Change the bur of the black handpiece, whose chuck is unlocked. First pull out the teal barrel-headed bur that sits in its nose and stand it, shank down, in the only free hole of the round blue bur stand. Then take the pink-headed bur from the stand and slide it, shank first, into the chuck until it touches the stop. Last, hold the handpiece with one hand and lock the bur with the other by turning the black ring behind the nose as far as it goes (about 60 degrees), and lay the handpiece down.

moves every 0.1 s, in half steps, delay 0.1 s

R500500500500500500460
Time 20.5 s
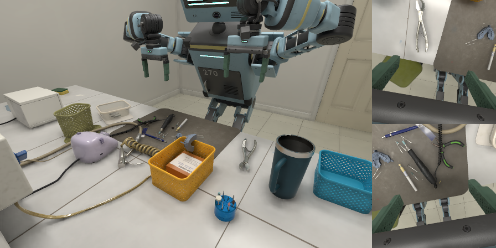C528 R466555467500600501418499557110e429510534 L546542410500600500418500558110e620504425

R506512500496496502460
R514530502488488506460
R520546504480482508461
R524554504476478510500
R526560504474476512500
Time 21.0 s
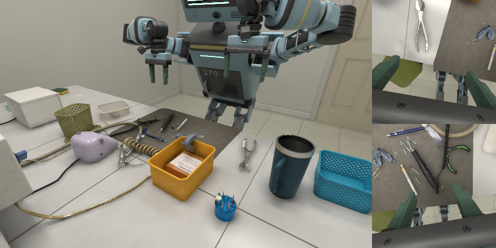C528 R469562467496599490413501549053e428512535 L546542410499600500418500558110e620504425

R526560504474476512500
R528562504474476512500e486526514
R528566504474476512500e490528508
R526574504478478510500e490536504
R518582504484484506500
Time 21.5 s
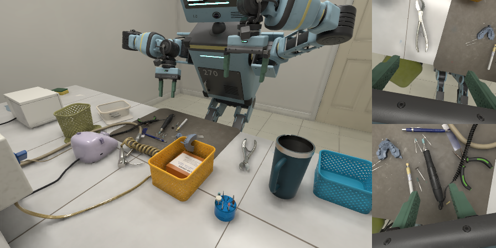C528 R476579468490593465404500528050e424520539 L546542410499600500418500558110e620504425

R510574502492492504500
R504556500
R502534500
R500514500
hold
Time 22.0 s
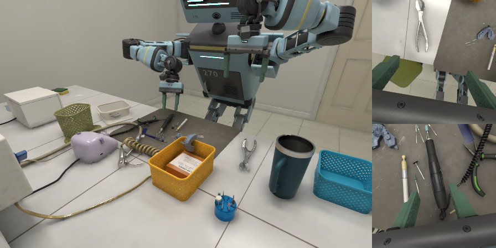C528 R479594469490591459403500522050e423530537 L546542410499600500418500558110e620504425

hold
R494516496500500500489
R490532490
R488540490
R492540492498502500500e502516496
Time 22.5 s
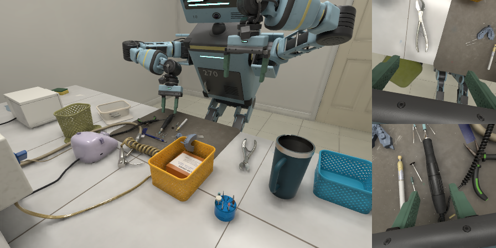C528 R477599467490591459403500523050e423533537 L546542410500600500418500558110e620504425

R496536496e502518498
R498530498e502518498
R500524500e500512498
R500518500e500508498
R500508500e500506500
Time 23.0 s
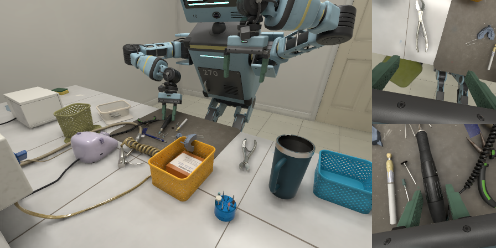C528 R476607467490590459403500523039e424537536 L546542410500600500418500558110e620504425

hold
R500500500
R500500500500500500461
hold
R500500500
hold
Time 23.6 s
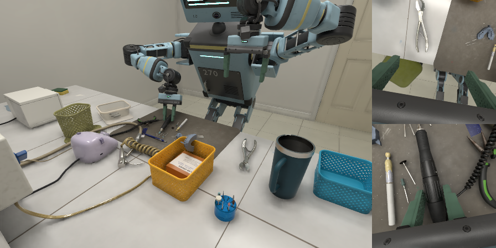C528 R476608467490590458403500523027e424538536 L546542410499600500418500558110e620504425

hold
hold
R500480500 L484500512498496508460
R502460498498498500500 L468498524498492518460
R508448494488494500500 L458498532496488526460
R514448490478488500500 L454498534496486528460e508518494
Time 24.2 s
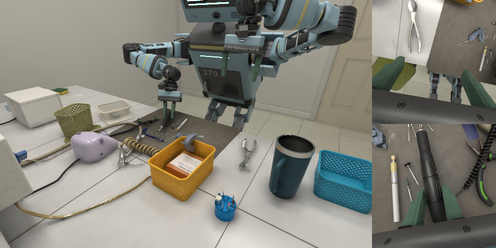C528 R477603466490590457402500522028e423536537 L542542413491600498416493554087e620504425

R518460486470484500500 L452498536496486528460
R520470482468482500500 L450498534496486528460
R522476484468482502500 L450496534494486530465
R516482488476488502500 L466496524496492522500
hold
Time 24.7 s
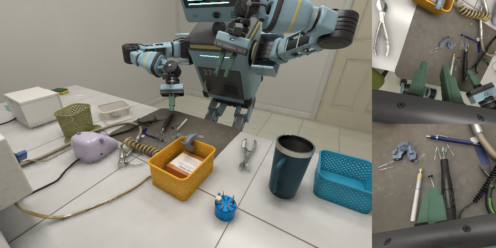C528 R482593463498575434400504507000e421537542 L529541423466594491414474544017e622507424

hold
hold
R494506504508504500540 L500500500
R490514510518508500540
R486520512524510500539 L500500500
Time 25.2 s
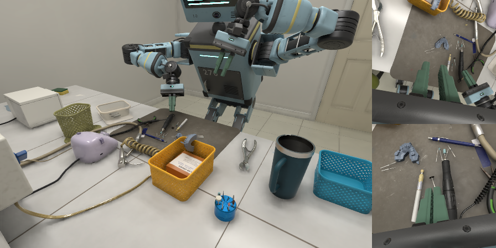C528 R481594463497576435400504508009e421538543 L528541423464593490415472544016e622508424

R484522514528510500500
R486524514528510498500
R488524512524510498500
R490528510518508500500
R494530506510504500500
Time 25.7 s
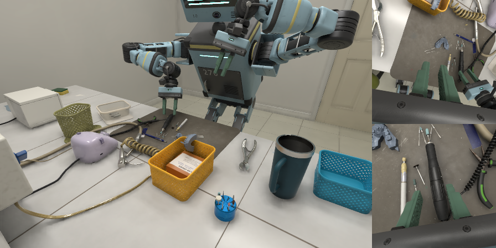C528 R478600466493589455402501518041e422535539 L528541423465593491415472544016e622508424

R496530502504502500500e504506492
R498530500e502510496
R500524500
R500518500
R500510500
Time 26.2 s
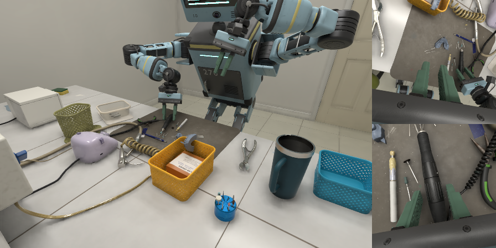C528 R477607467492590458402500519041e423538537 L528541423465593491415472544016e622507424

hold
hold
R500500500502500500460
hold
hold
hold
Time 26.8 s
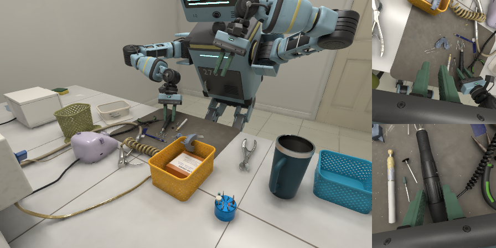C528 R477608467492591459402500519027e423539537 L528541423465593491415472544016e622507424

hold
hold
R500480500 L490500508498498506500
R502460500498498500500 L480498514498494512500
R508448494486494500500 L476498520498492514500
R514448490476490500500 L474498522498492516500
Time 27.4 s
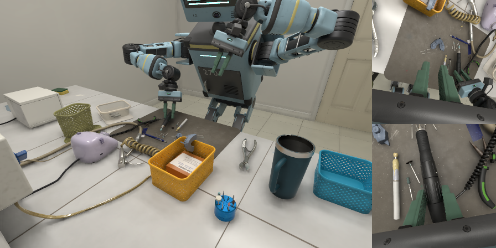C528 R477603466493590457402501518027e423537537 L525540425460591488415468542016e622508424

R516458486470486502500e492496520 L470498522498492518500
R520468484468484502500e492506520 L470498522498492518500
R520474484468484500500e492514522 L468500522498492516500
R520474484466484500500e492518522 L464504522496492516500
R520474486466484500500e492524524 L462512520498494514500
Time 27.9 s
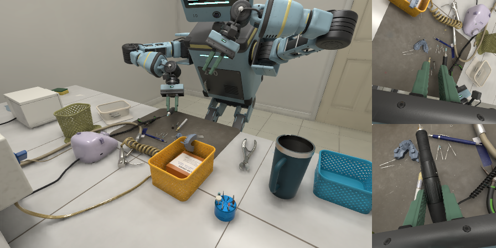C528 R482593462500574433400503504027e421537543 L517540431447583483418456536016e620507424

R522474486466484500500 L464516516498496512500
R522474486466484500500 L466520512498496508500
R522474486466484500500 L470522508
R522472486466484500500 L472522506500500502500e474500496
R522474488468484500500 L474524504e476502496
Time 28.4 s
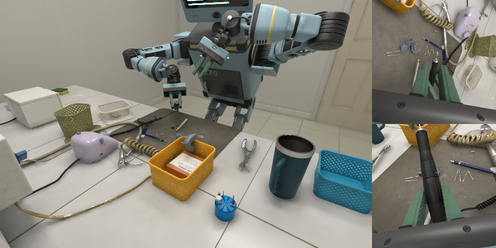C528 R488586459512550414401503488027e419545549 L508545434442579479420450534016e613508422

R518478492474488500500 L474526504e472504496
R512484494480492500500 L474524504
L478518502
R502498500496498500500 L486514502
R500498500 L494508502
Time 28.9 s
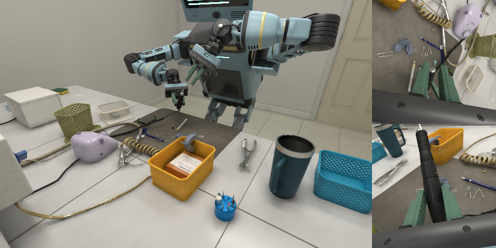C528 R492582457519534408402500479027e419552552 L501551435442579480421450534016e606509421

hold
hold
hold
L490508496
L480516492
L476522492
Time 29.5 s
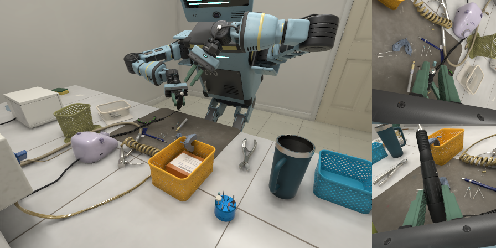C528 R492582457520534408402500479027e419552553 L500552435441578480421450535016e605510421

L480522496
L488518500
L494512500
L496506500
L498502500
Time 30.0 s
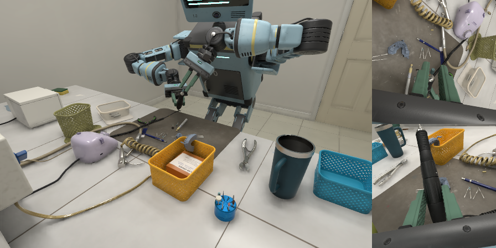C528 R492582457520534408402500479027e419552553 L495557434442579480421450535016e600512420

hold
L502500500500500500484
hold
hold
hold
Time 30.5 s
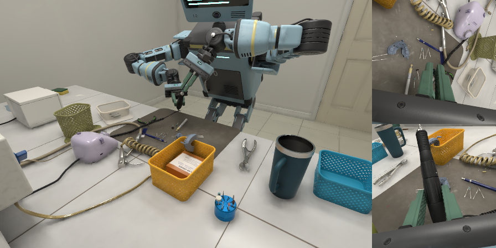C528 R492582457520534408402500479027e419552553 L495558433442579480421450535006e600513420

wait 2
L500492494
L502484486
L504478478
L506474476e514486504
L506468470
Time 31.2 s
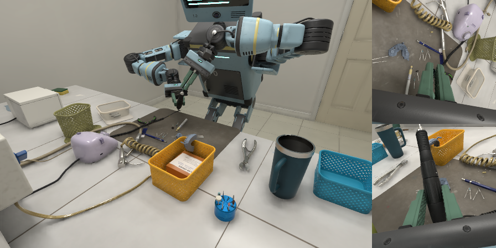C528 R492582457520534408402500479027e419552553 L496555431442579480421450535005e601512420

L508464460
L518474442496500496500
L528488422492500492500
L536504406488500490500
L540518398484500486500e524508500
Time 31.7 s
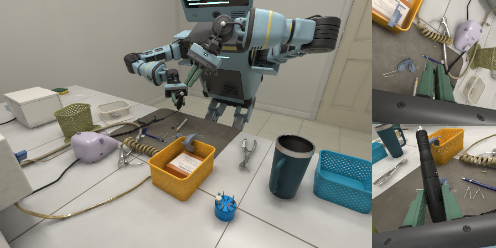C528 R492582457520534408402500479027e419552553 L501549415445580477419454536005e607511421

L540522396484500486500e520506500
L542520396484500486500e520508500
L542522398484500486500
L542522398482500486500
L542522396482500486500
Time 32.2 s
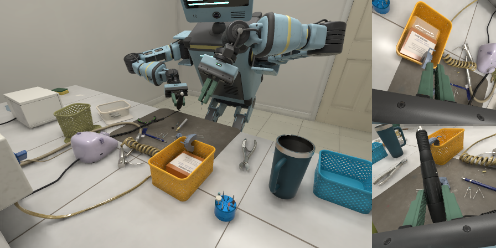C528 R492582457520534408402500479027e419552553 L512554387455582465414471542005e612514420

L542522396484500486500
L542520398484502486500e496504498
L540520398484502486500
L538522400484500486500
L534532404486500486500
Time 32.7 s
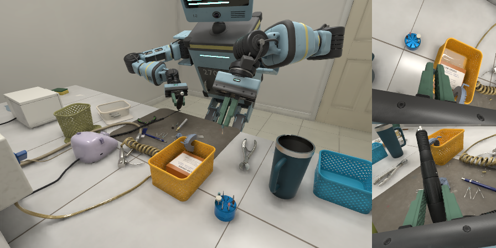C528 R492582457520534408402500479027e419552553 L524560359466582454412490546005e612517420

L522542416488500490500
L510554430490500494500
L498564448
L488568464e462530494
L486558476498500500500
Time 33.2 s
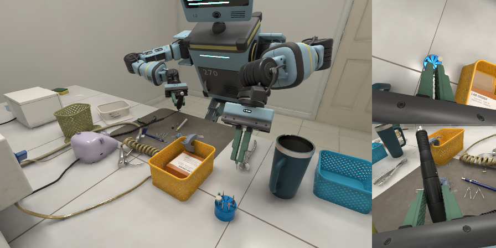C528 R492582457520534408402500479027e419552553 L528574340472580447412499547005e604525418

L488540484
L494522492
hold
hold
hold
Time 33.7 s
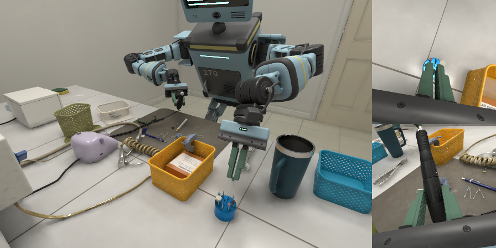C528 R492582457520534408402500479027e419552553 L526582337472580447412500547005e599529417

hold
L492510498
L488520496500500498500
L488528496
L496528494
L498524496
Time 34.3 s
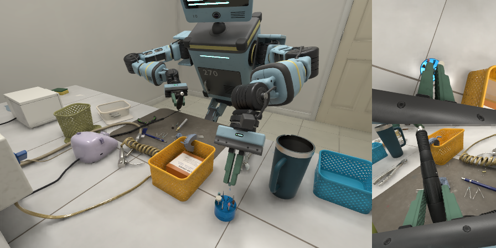C528 R492582457520534408402500479027e419552553 L524587336473580447412501547005e596531417

L500518498
hold
L500502500
hold
hold
L500504498
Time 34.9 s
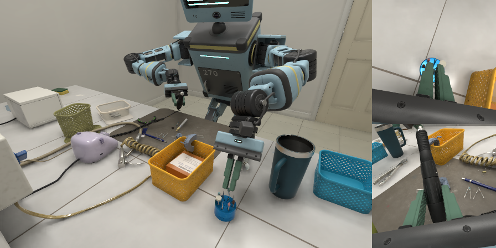C528 R492582457520534408402500479027e419552553 L524590336472580447412501547005e595534417

L498506496
L498506496
L498504496
hold
L500502498
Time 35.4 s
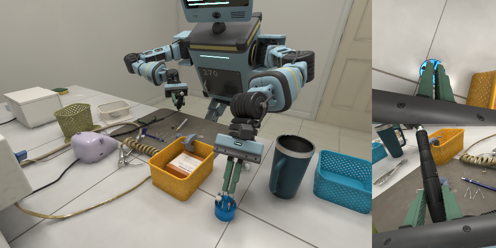C528 R492582457520534408402500479027e419552553 L524591335473580447412501547005e593535417

L500502500
L498502502
L498500500
L500500498
L500502498
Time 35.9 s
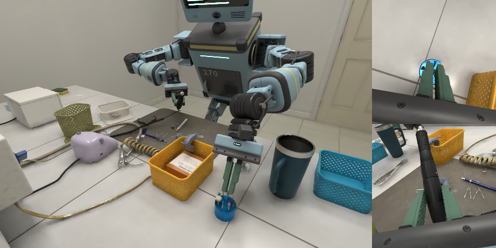C528 R492582457520534408402500479027e419552553 L524591335473580447412501547005e593535417

L500502498498500502500
L502500502486500508500
L506498508472500516500
L510498514466500520500
L510500516466500520500e558504500
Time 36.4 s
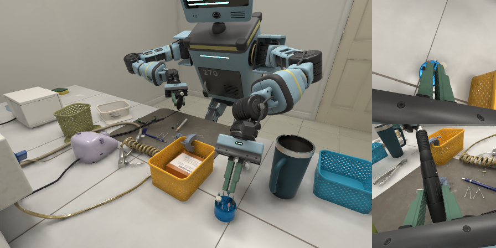C528 R492582457520534408402500479027e419552553 L524591335467569436412501547005e599535417

L508502516468500518500e546514502
L506502516470500516500
L504504510478500512500
L500504504
hold
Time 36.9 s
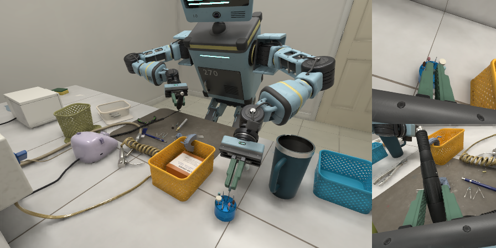C528 R492582457520534408402500479027e419552553 L526592339459546421411501546005e612540418

hold
hold
hold
L500506500
L500514500
L500516500
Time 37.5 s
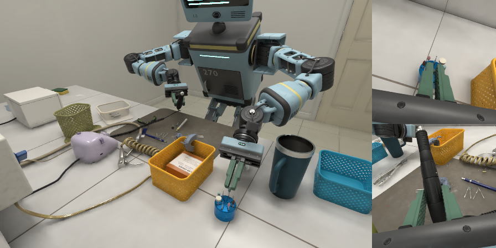C528 R492582457520534408402500479027e419552553 L526592339459546421411501546005e612541418

L500512500500500500510
L500506500500500500505
hold
hold
hold
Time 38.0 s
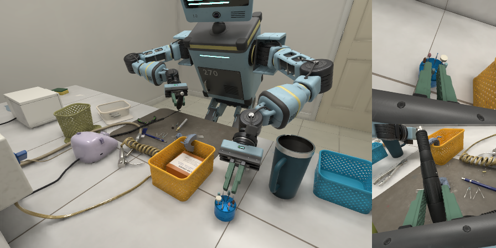C528 R492582457520534408402500479027e419552553 L526595339459546421411501546010e611543418

hold
hold
L500488500
L500476500502500498503
L498476490508496496500
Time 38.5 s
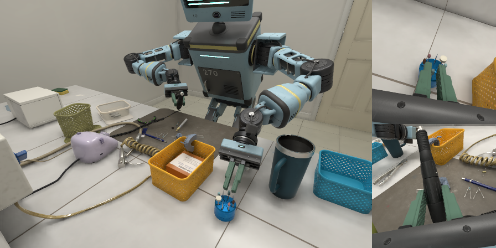C528 R492582457520534408402500479027e419552553 L526593339459546421411501546010e611542418

L496484480516492492500
L494494474524488490495
L494500472526486490500e438468498
L494502470526486488500
L494500472526488488500
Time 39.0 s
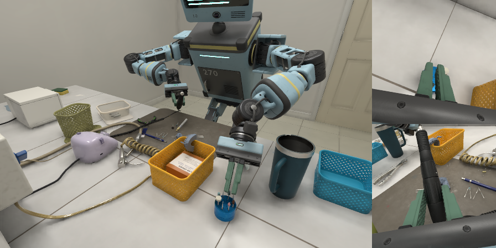C528 R492582457520534408402500479027e419552553 L525591333470563428408500538006e602535417

L494500480522490492500
L496502486516492494500
L498502494510496496500
hold
L502500500
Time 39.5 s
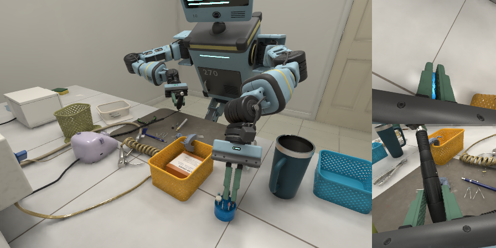C528 R492582457520534408402500479027e419552553 L523591329479575437405500532006e587535418

hold
hold
L500500500
L500504500
L500512502
L500518502498500502500
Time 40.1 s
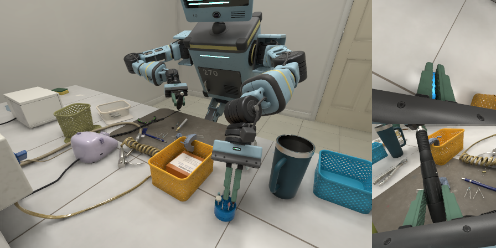C528 R492582457520534408402500479027e419552553 L524591329479575437405500532006e587535418

L502518500
L500516500
L498512500
hold
L502502500
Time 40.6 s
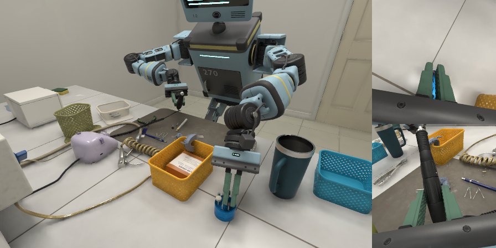C528 R492582457520534408402500479027e419552553 L524596329478574436405500532006e587538418

L502500500500500500494
hold
hold
hold
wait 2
L500492500
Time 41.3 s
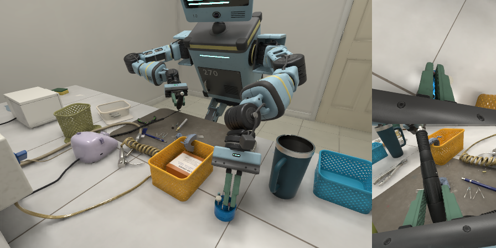C528 R492582457520534408402500479027e419552553 L524596329478574436405500532005e588538418

L500484500
L500476500
L500474500
L500468500
L500466500e504478500
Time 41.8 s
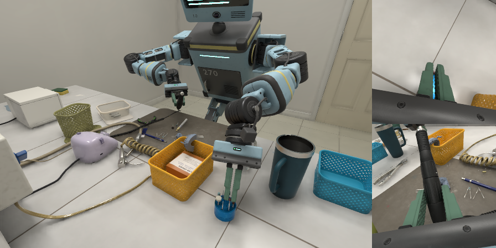C528 R492582457520534408402500479027e419552553 L524591329478574436405500532005e588536418

L500470500e504478502
L498476500
L500488500
hold
hold
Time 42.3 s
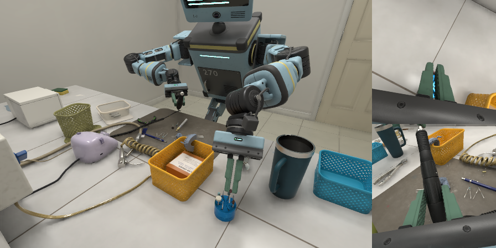C528 R492582457520534408402500479027e419552553 L524585329478574436405500532005e589532418

hold
L506470518
L512440534
L514420548502500500500
L510420560508502500500e546444504
L498430576516504500500
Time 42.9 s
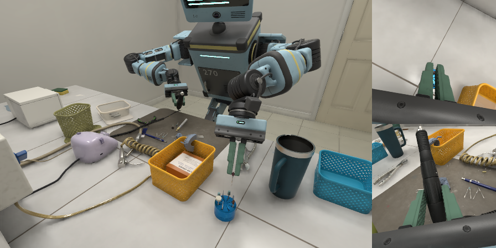C528 R492582457520534408402500479027e419552553 L525574335478574436405499532005e597525418

L488444590526508500500
L476462596532510502500
L470474598536512502500
L466484598538512502500e492484504
L466484598538512502500
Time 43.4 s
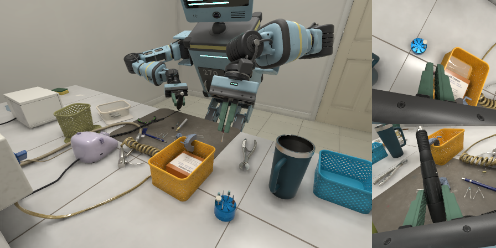C528 R492582457520534408402500479027e419552553 L521560358473586456408490537005e604515419

L466484598538512502500
L466484596538512502500
L466482596538512502500
L468480596538512502500e476494502
L468480596536512502500
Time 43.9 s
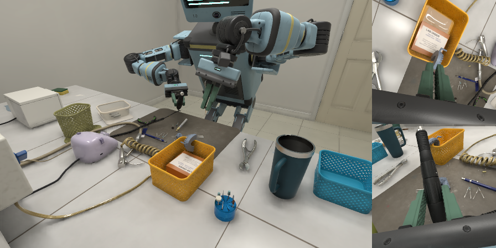C528 R492582457520534408402500479027e419552553 L512555384468594491412474541005e600514420

L468480596536512502500
L468480596538512502500
L470480596538510502500
L470480596536510502500e476504502
L470486592534510502500
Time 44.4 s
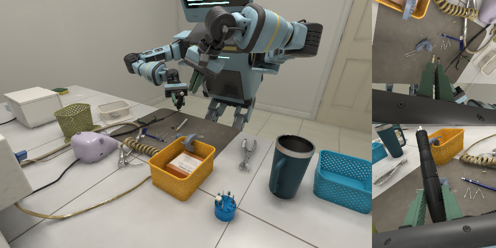C528 R492582457520534408402500479027e419552553 L503550410467590526418458538005e593515420

L470504572524508502500
L472526550516506500500
L478532530
L486526516
L494514506
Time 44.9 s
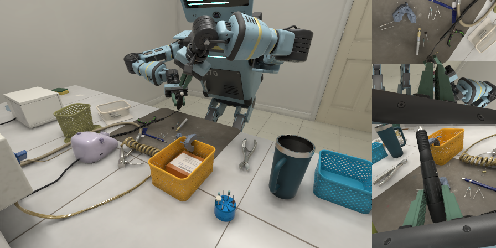C528 R492582457520534408402500479027e419552553 L495552427468583546420451534005e587519420

hold
L500500500
hold
L500500500
L498506500500500502500
L496512502
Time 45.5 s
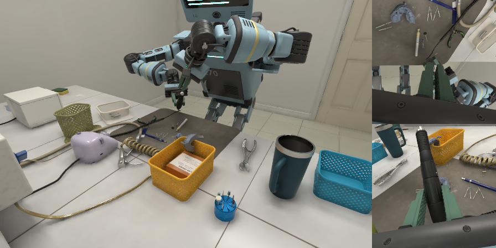C528 R492582457520534408402500479027e419552553 L495554428468583546420450534005e586520420

L496514504
L496510504
L498506502
hold
hold
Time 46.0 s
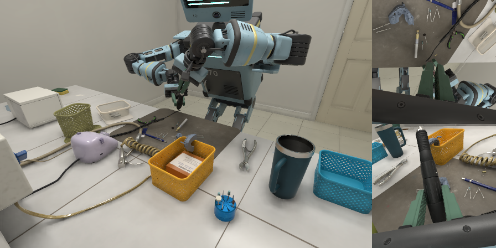C528 R492582457520534408402500479027e419552553 L494557429467583546421450534005e586521420

L500500500
hold
L498504500
L496506502
L496506502
L496506502
hold
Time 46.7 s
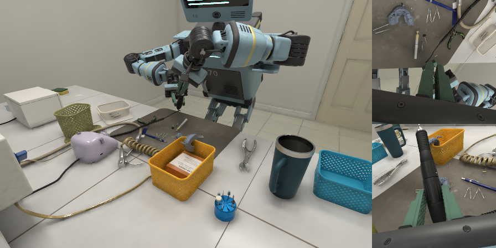C528 R492582457520534408402500479027e419552553 L493558429467583546421450534005e586522420

hold
L500502500
hold
L500500500
L498500500
hold
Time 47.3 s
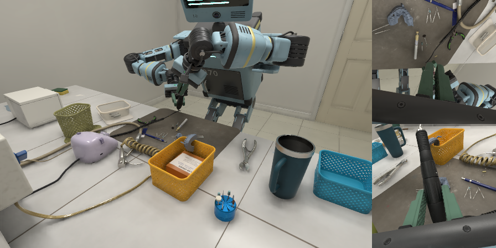C528 R492582457520534408402500479027e419552553 L493559429467583546421450534005e585522420

L500502502498498502500
L504498502486490506500e526480498
L508494504476484510500
L510490508472482512500
L510492508472482512500
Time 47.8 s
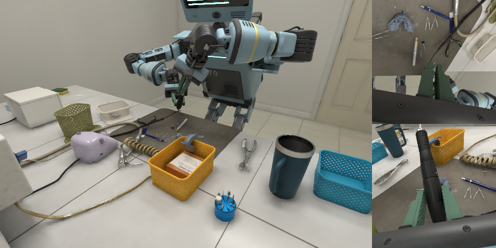C528 R492582457520534408402500479027e419552553 L493558429460586532421450534005e590519419

L508494508472482512500
L508494508474484512500
L506496508482490508500
L502500504
hold
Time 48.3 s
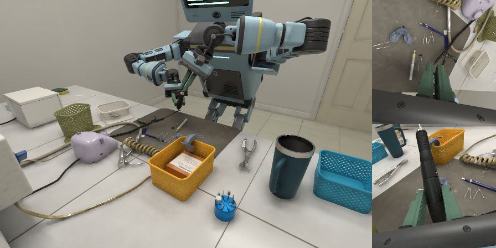C528 R492582457520534408402500479027e419552553 L495556432449586508421450534005e600512420

hold
hold
hold
L498506506
L498512512e494494502
L498514514
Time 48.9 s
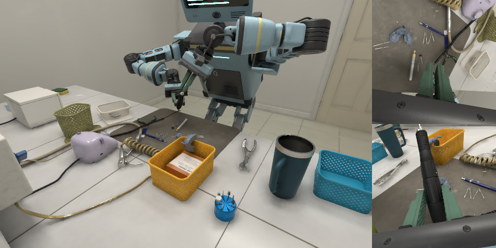C528 R492582457520534408402500479027e419552553 L495557432449586508421450534005e599512420

L498512514
L498510510
L500506508
hold
hold
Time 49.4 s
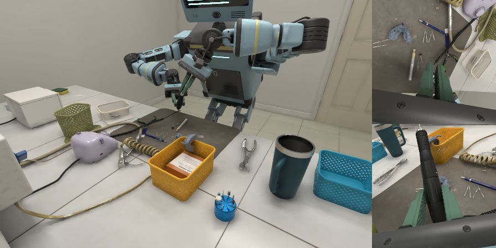C528 R492583457520534408402500479027e419552553 L494559434449586507421450534005e599511420

hold
L500504504502502498531
hold
hold
hold
hold
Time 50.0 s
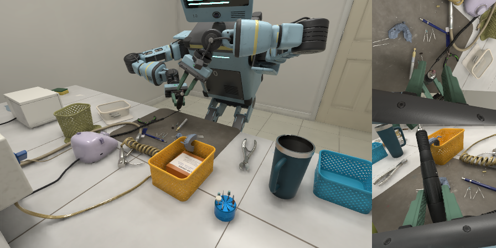C528 R492582457520534408402500479027e419552553 L494560435450586508420450535035e598512420

hold
L498508508498498502500
L494522520496496502500
L492534532494496502500
L492540538492496504500
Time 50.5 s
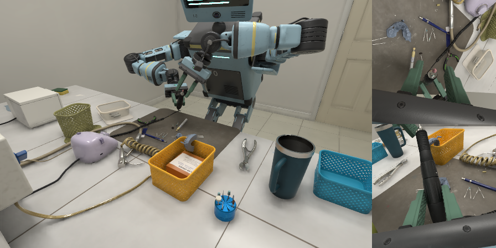C528 R492582457520534408402500479027e419552553 L494563437449586506420450534036e598512420

L492544542490496504500
L490544542490494504500
L490538538492494504500e472496504
L494530530494496502500e476496504
L496518516
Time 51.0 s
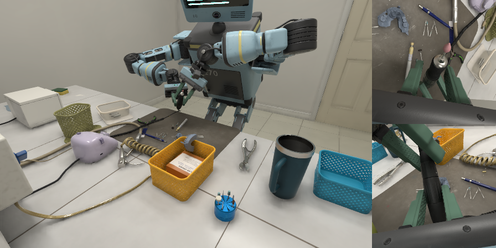C528 R492582457520534408402500479027e419552553 L491574448446584496420450534036e591512421

L498508506
hold
L500498500500500502500
L500498500500500502464
L500500500500500500500
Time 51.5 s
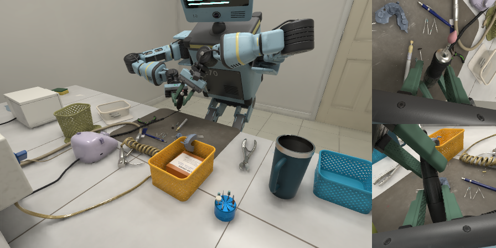C528 R492582457520534408402500479027e419552553 L490576449445583495421450534036e589512421

hold
hold
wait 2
R502498500500494494500 L500500500498506506500
R502498500502488490500 L500500502496514514500
R502498502502484486500 L500498502496520520500
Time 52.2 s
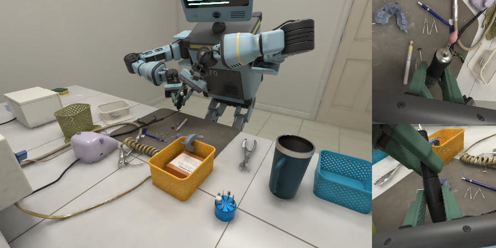C528 R492582457522534408403502478027e419552553 L490576449444583496422449536024e590513421

R502498502504482482500 L498498502496524522500
R500498500504482480500 L498498502496524522500
R502498500502482482500 L498498502496524522500
R502498500502482482500 L498498504496524522500e532520494
R502498502502482482500 L498498504496524524500
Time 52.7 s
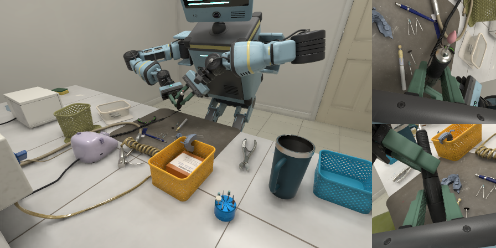C528 R492582457541532415409517462027e417549559 L490575449429570506443437553024e599520418

R502498502502482480500 L498498504496524524500
R502498500502482480500 L500498502496524522500
R502496500502486484500 L500498502498520518500
R502498500500490488500 L500498502500514514500
L500500504500508508500
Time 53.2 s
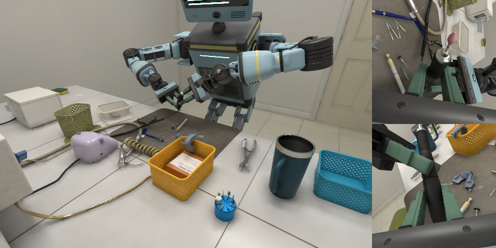C528 R492582457559527424420533449027e417546560 L490575450419555519469431565024e605524418

L500500502500504504520
hold
L500500500500500500500
hold
hold
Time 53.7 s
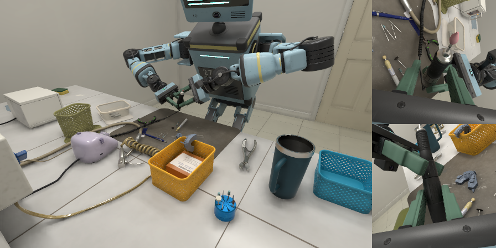C528 R493582457562525426423535447027e417547560 L490575450417552522474430566044e606524418

hold
L528482492500498498500
R500500502502500500500 L556462486500496496500e556450514
R496504504510506504500 L560454490502488488500e554444518
R490512506516512510500 L550458498504478478500
R484518506522516514500 L538464502506474474500
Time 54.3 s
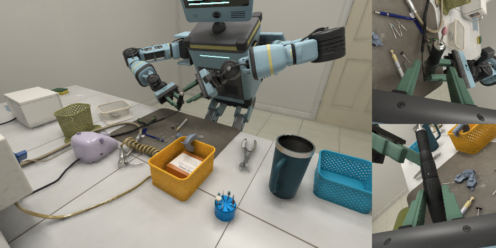C528 R492583457560528425421536450027e417544559 L499568448419555519468431565044e615516420

R484520508526518516500 L530466504506472474500
R484520508526520518500 L528468506504472472500e494464510
R482522510526520516500e512428466 L528468508504474472500e488480506
R480522510528520516500e518426462 L528468508506474472500e488488502
R480520510528520518500 L528470506506474474500e486492500
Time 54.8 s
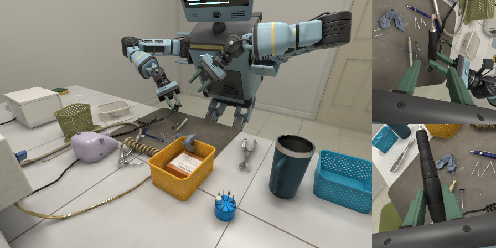C528 R488588460541553426409532472027e418527553 L507559450432573503437440549044e617507423

R482518512526520518500 L522476506504478480500e484488502
R482518512526520518500e524454462 L516482504502484484500e484490502
R482518512526520516500e520472466 L508490502e490494502
R482520512528520516500e516488468 L502498500500498498500e496500500
R482520514528520516500e516494466 L500500500e498502500
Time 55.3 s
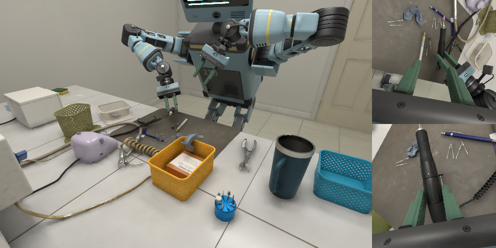C528 R482594463517576437402520497027e424513543 L513553451445584495421450535044e613505423

R482520514526520518500e518498464 L500500500500500500500
R484526514524518516500e518504462
R486536514522516514500e522504458
R490540508514510508500
R496542502506504504500
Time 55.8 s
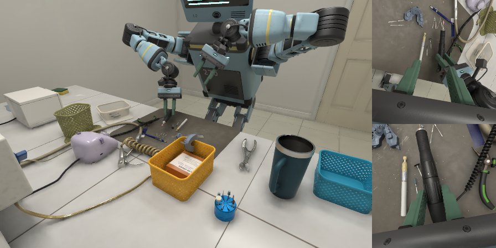C528 R477601466495590456402503517027e429513533 L513553451445584495421450535044e613505423

R498528500
R502516500
hold
R500500500
hold
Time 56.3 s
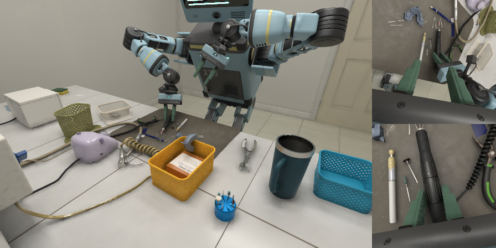C528 R477608467492591459402500519027e430517530 L513553451445584495421450535044e613505423

hold
R500500500500500500513
hold
hold
hold
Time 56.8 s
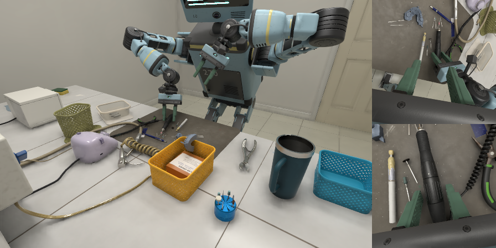C528 R477608467492591459402500519040e429517530 L513553451445584495421450535044e613505423

R500498500
R500484500
R500468500
R502452502
R502442506e502458520
R504432516e494464532
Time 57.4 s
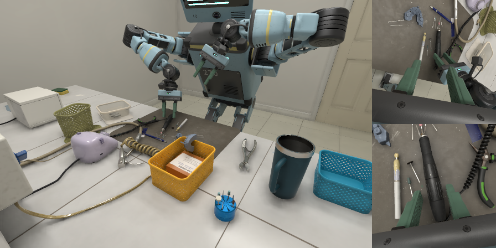C528 R477602467492591458402500519040e429513532 L513553451445584495421450535044e613505423

R506424528e488472544
R506422534
R508422534e490474546
R508436528e488488538
R504456520e492494526
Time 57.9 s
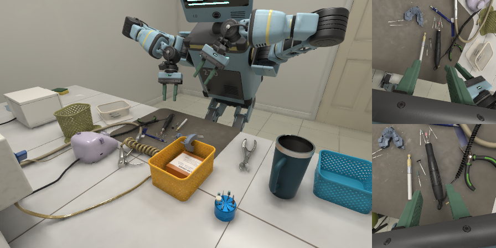C528 R478582474492591458402500519040e427504543 L513553451445584495421450535044e613505423

R500478510e498494514
hold
R500500500
hold
hold
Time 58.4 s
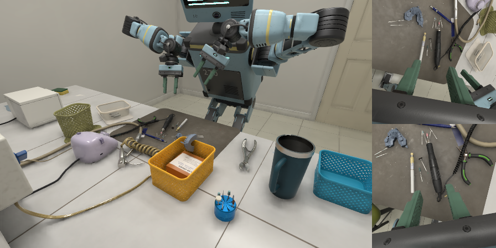C528 R479576477492591459402500519040e426503547 L513553451445584495421450535044e613505423

hold
hold
hold
hold
hold
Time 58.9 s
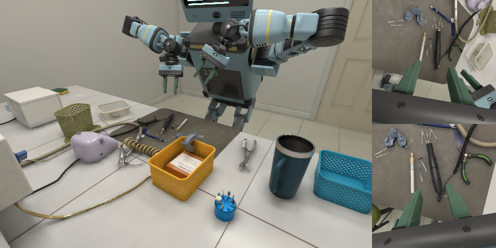C528 R479576477492591459402500519040e426503547 L513553451445584495421450535044e613505423

done
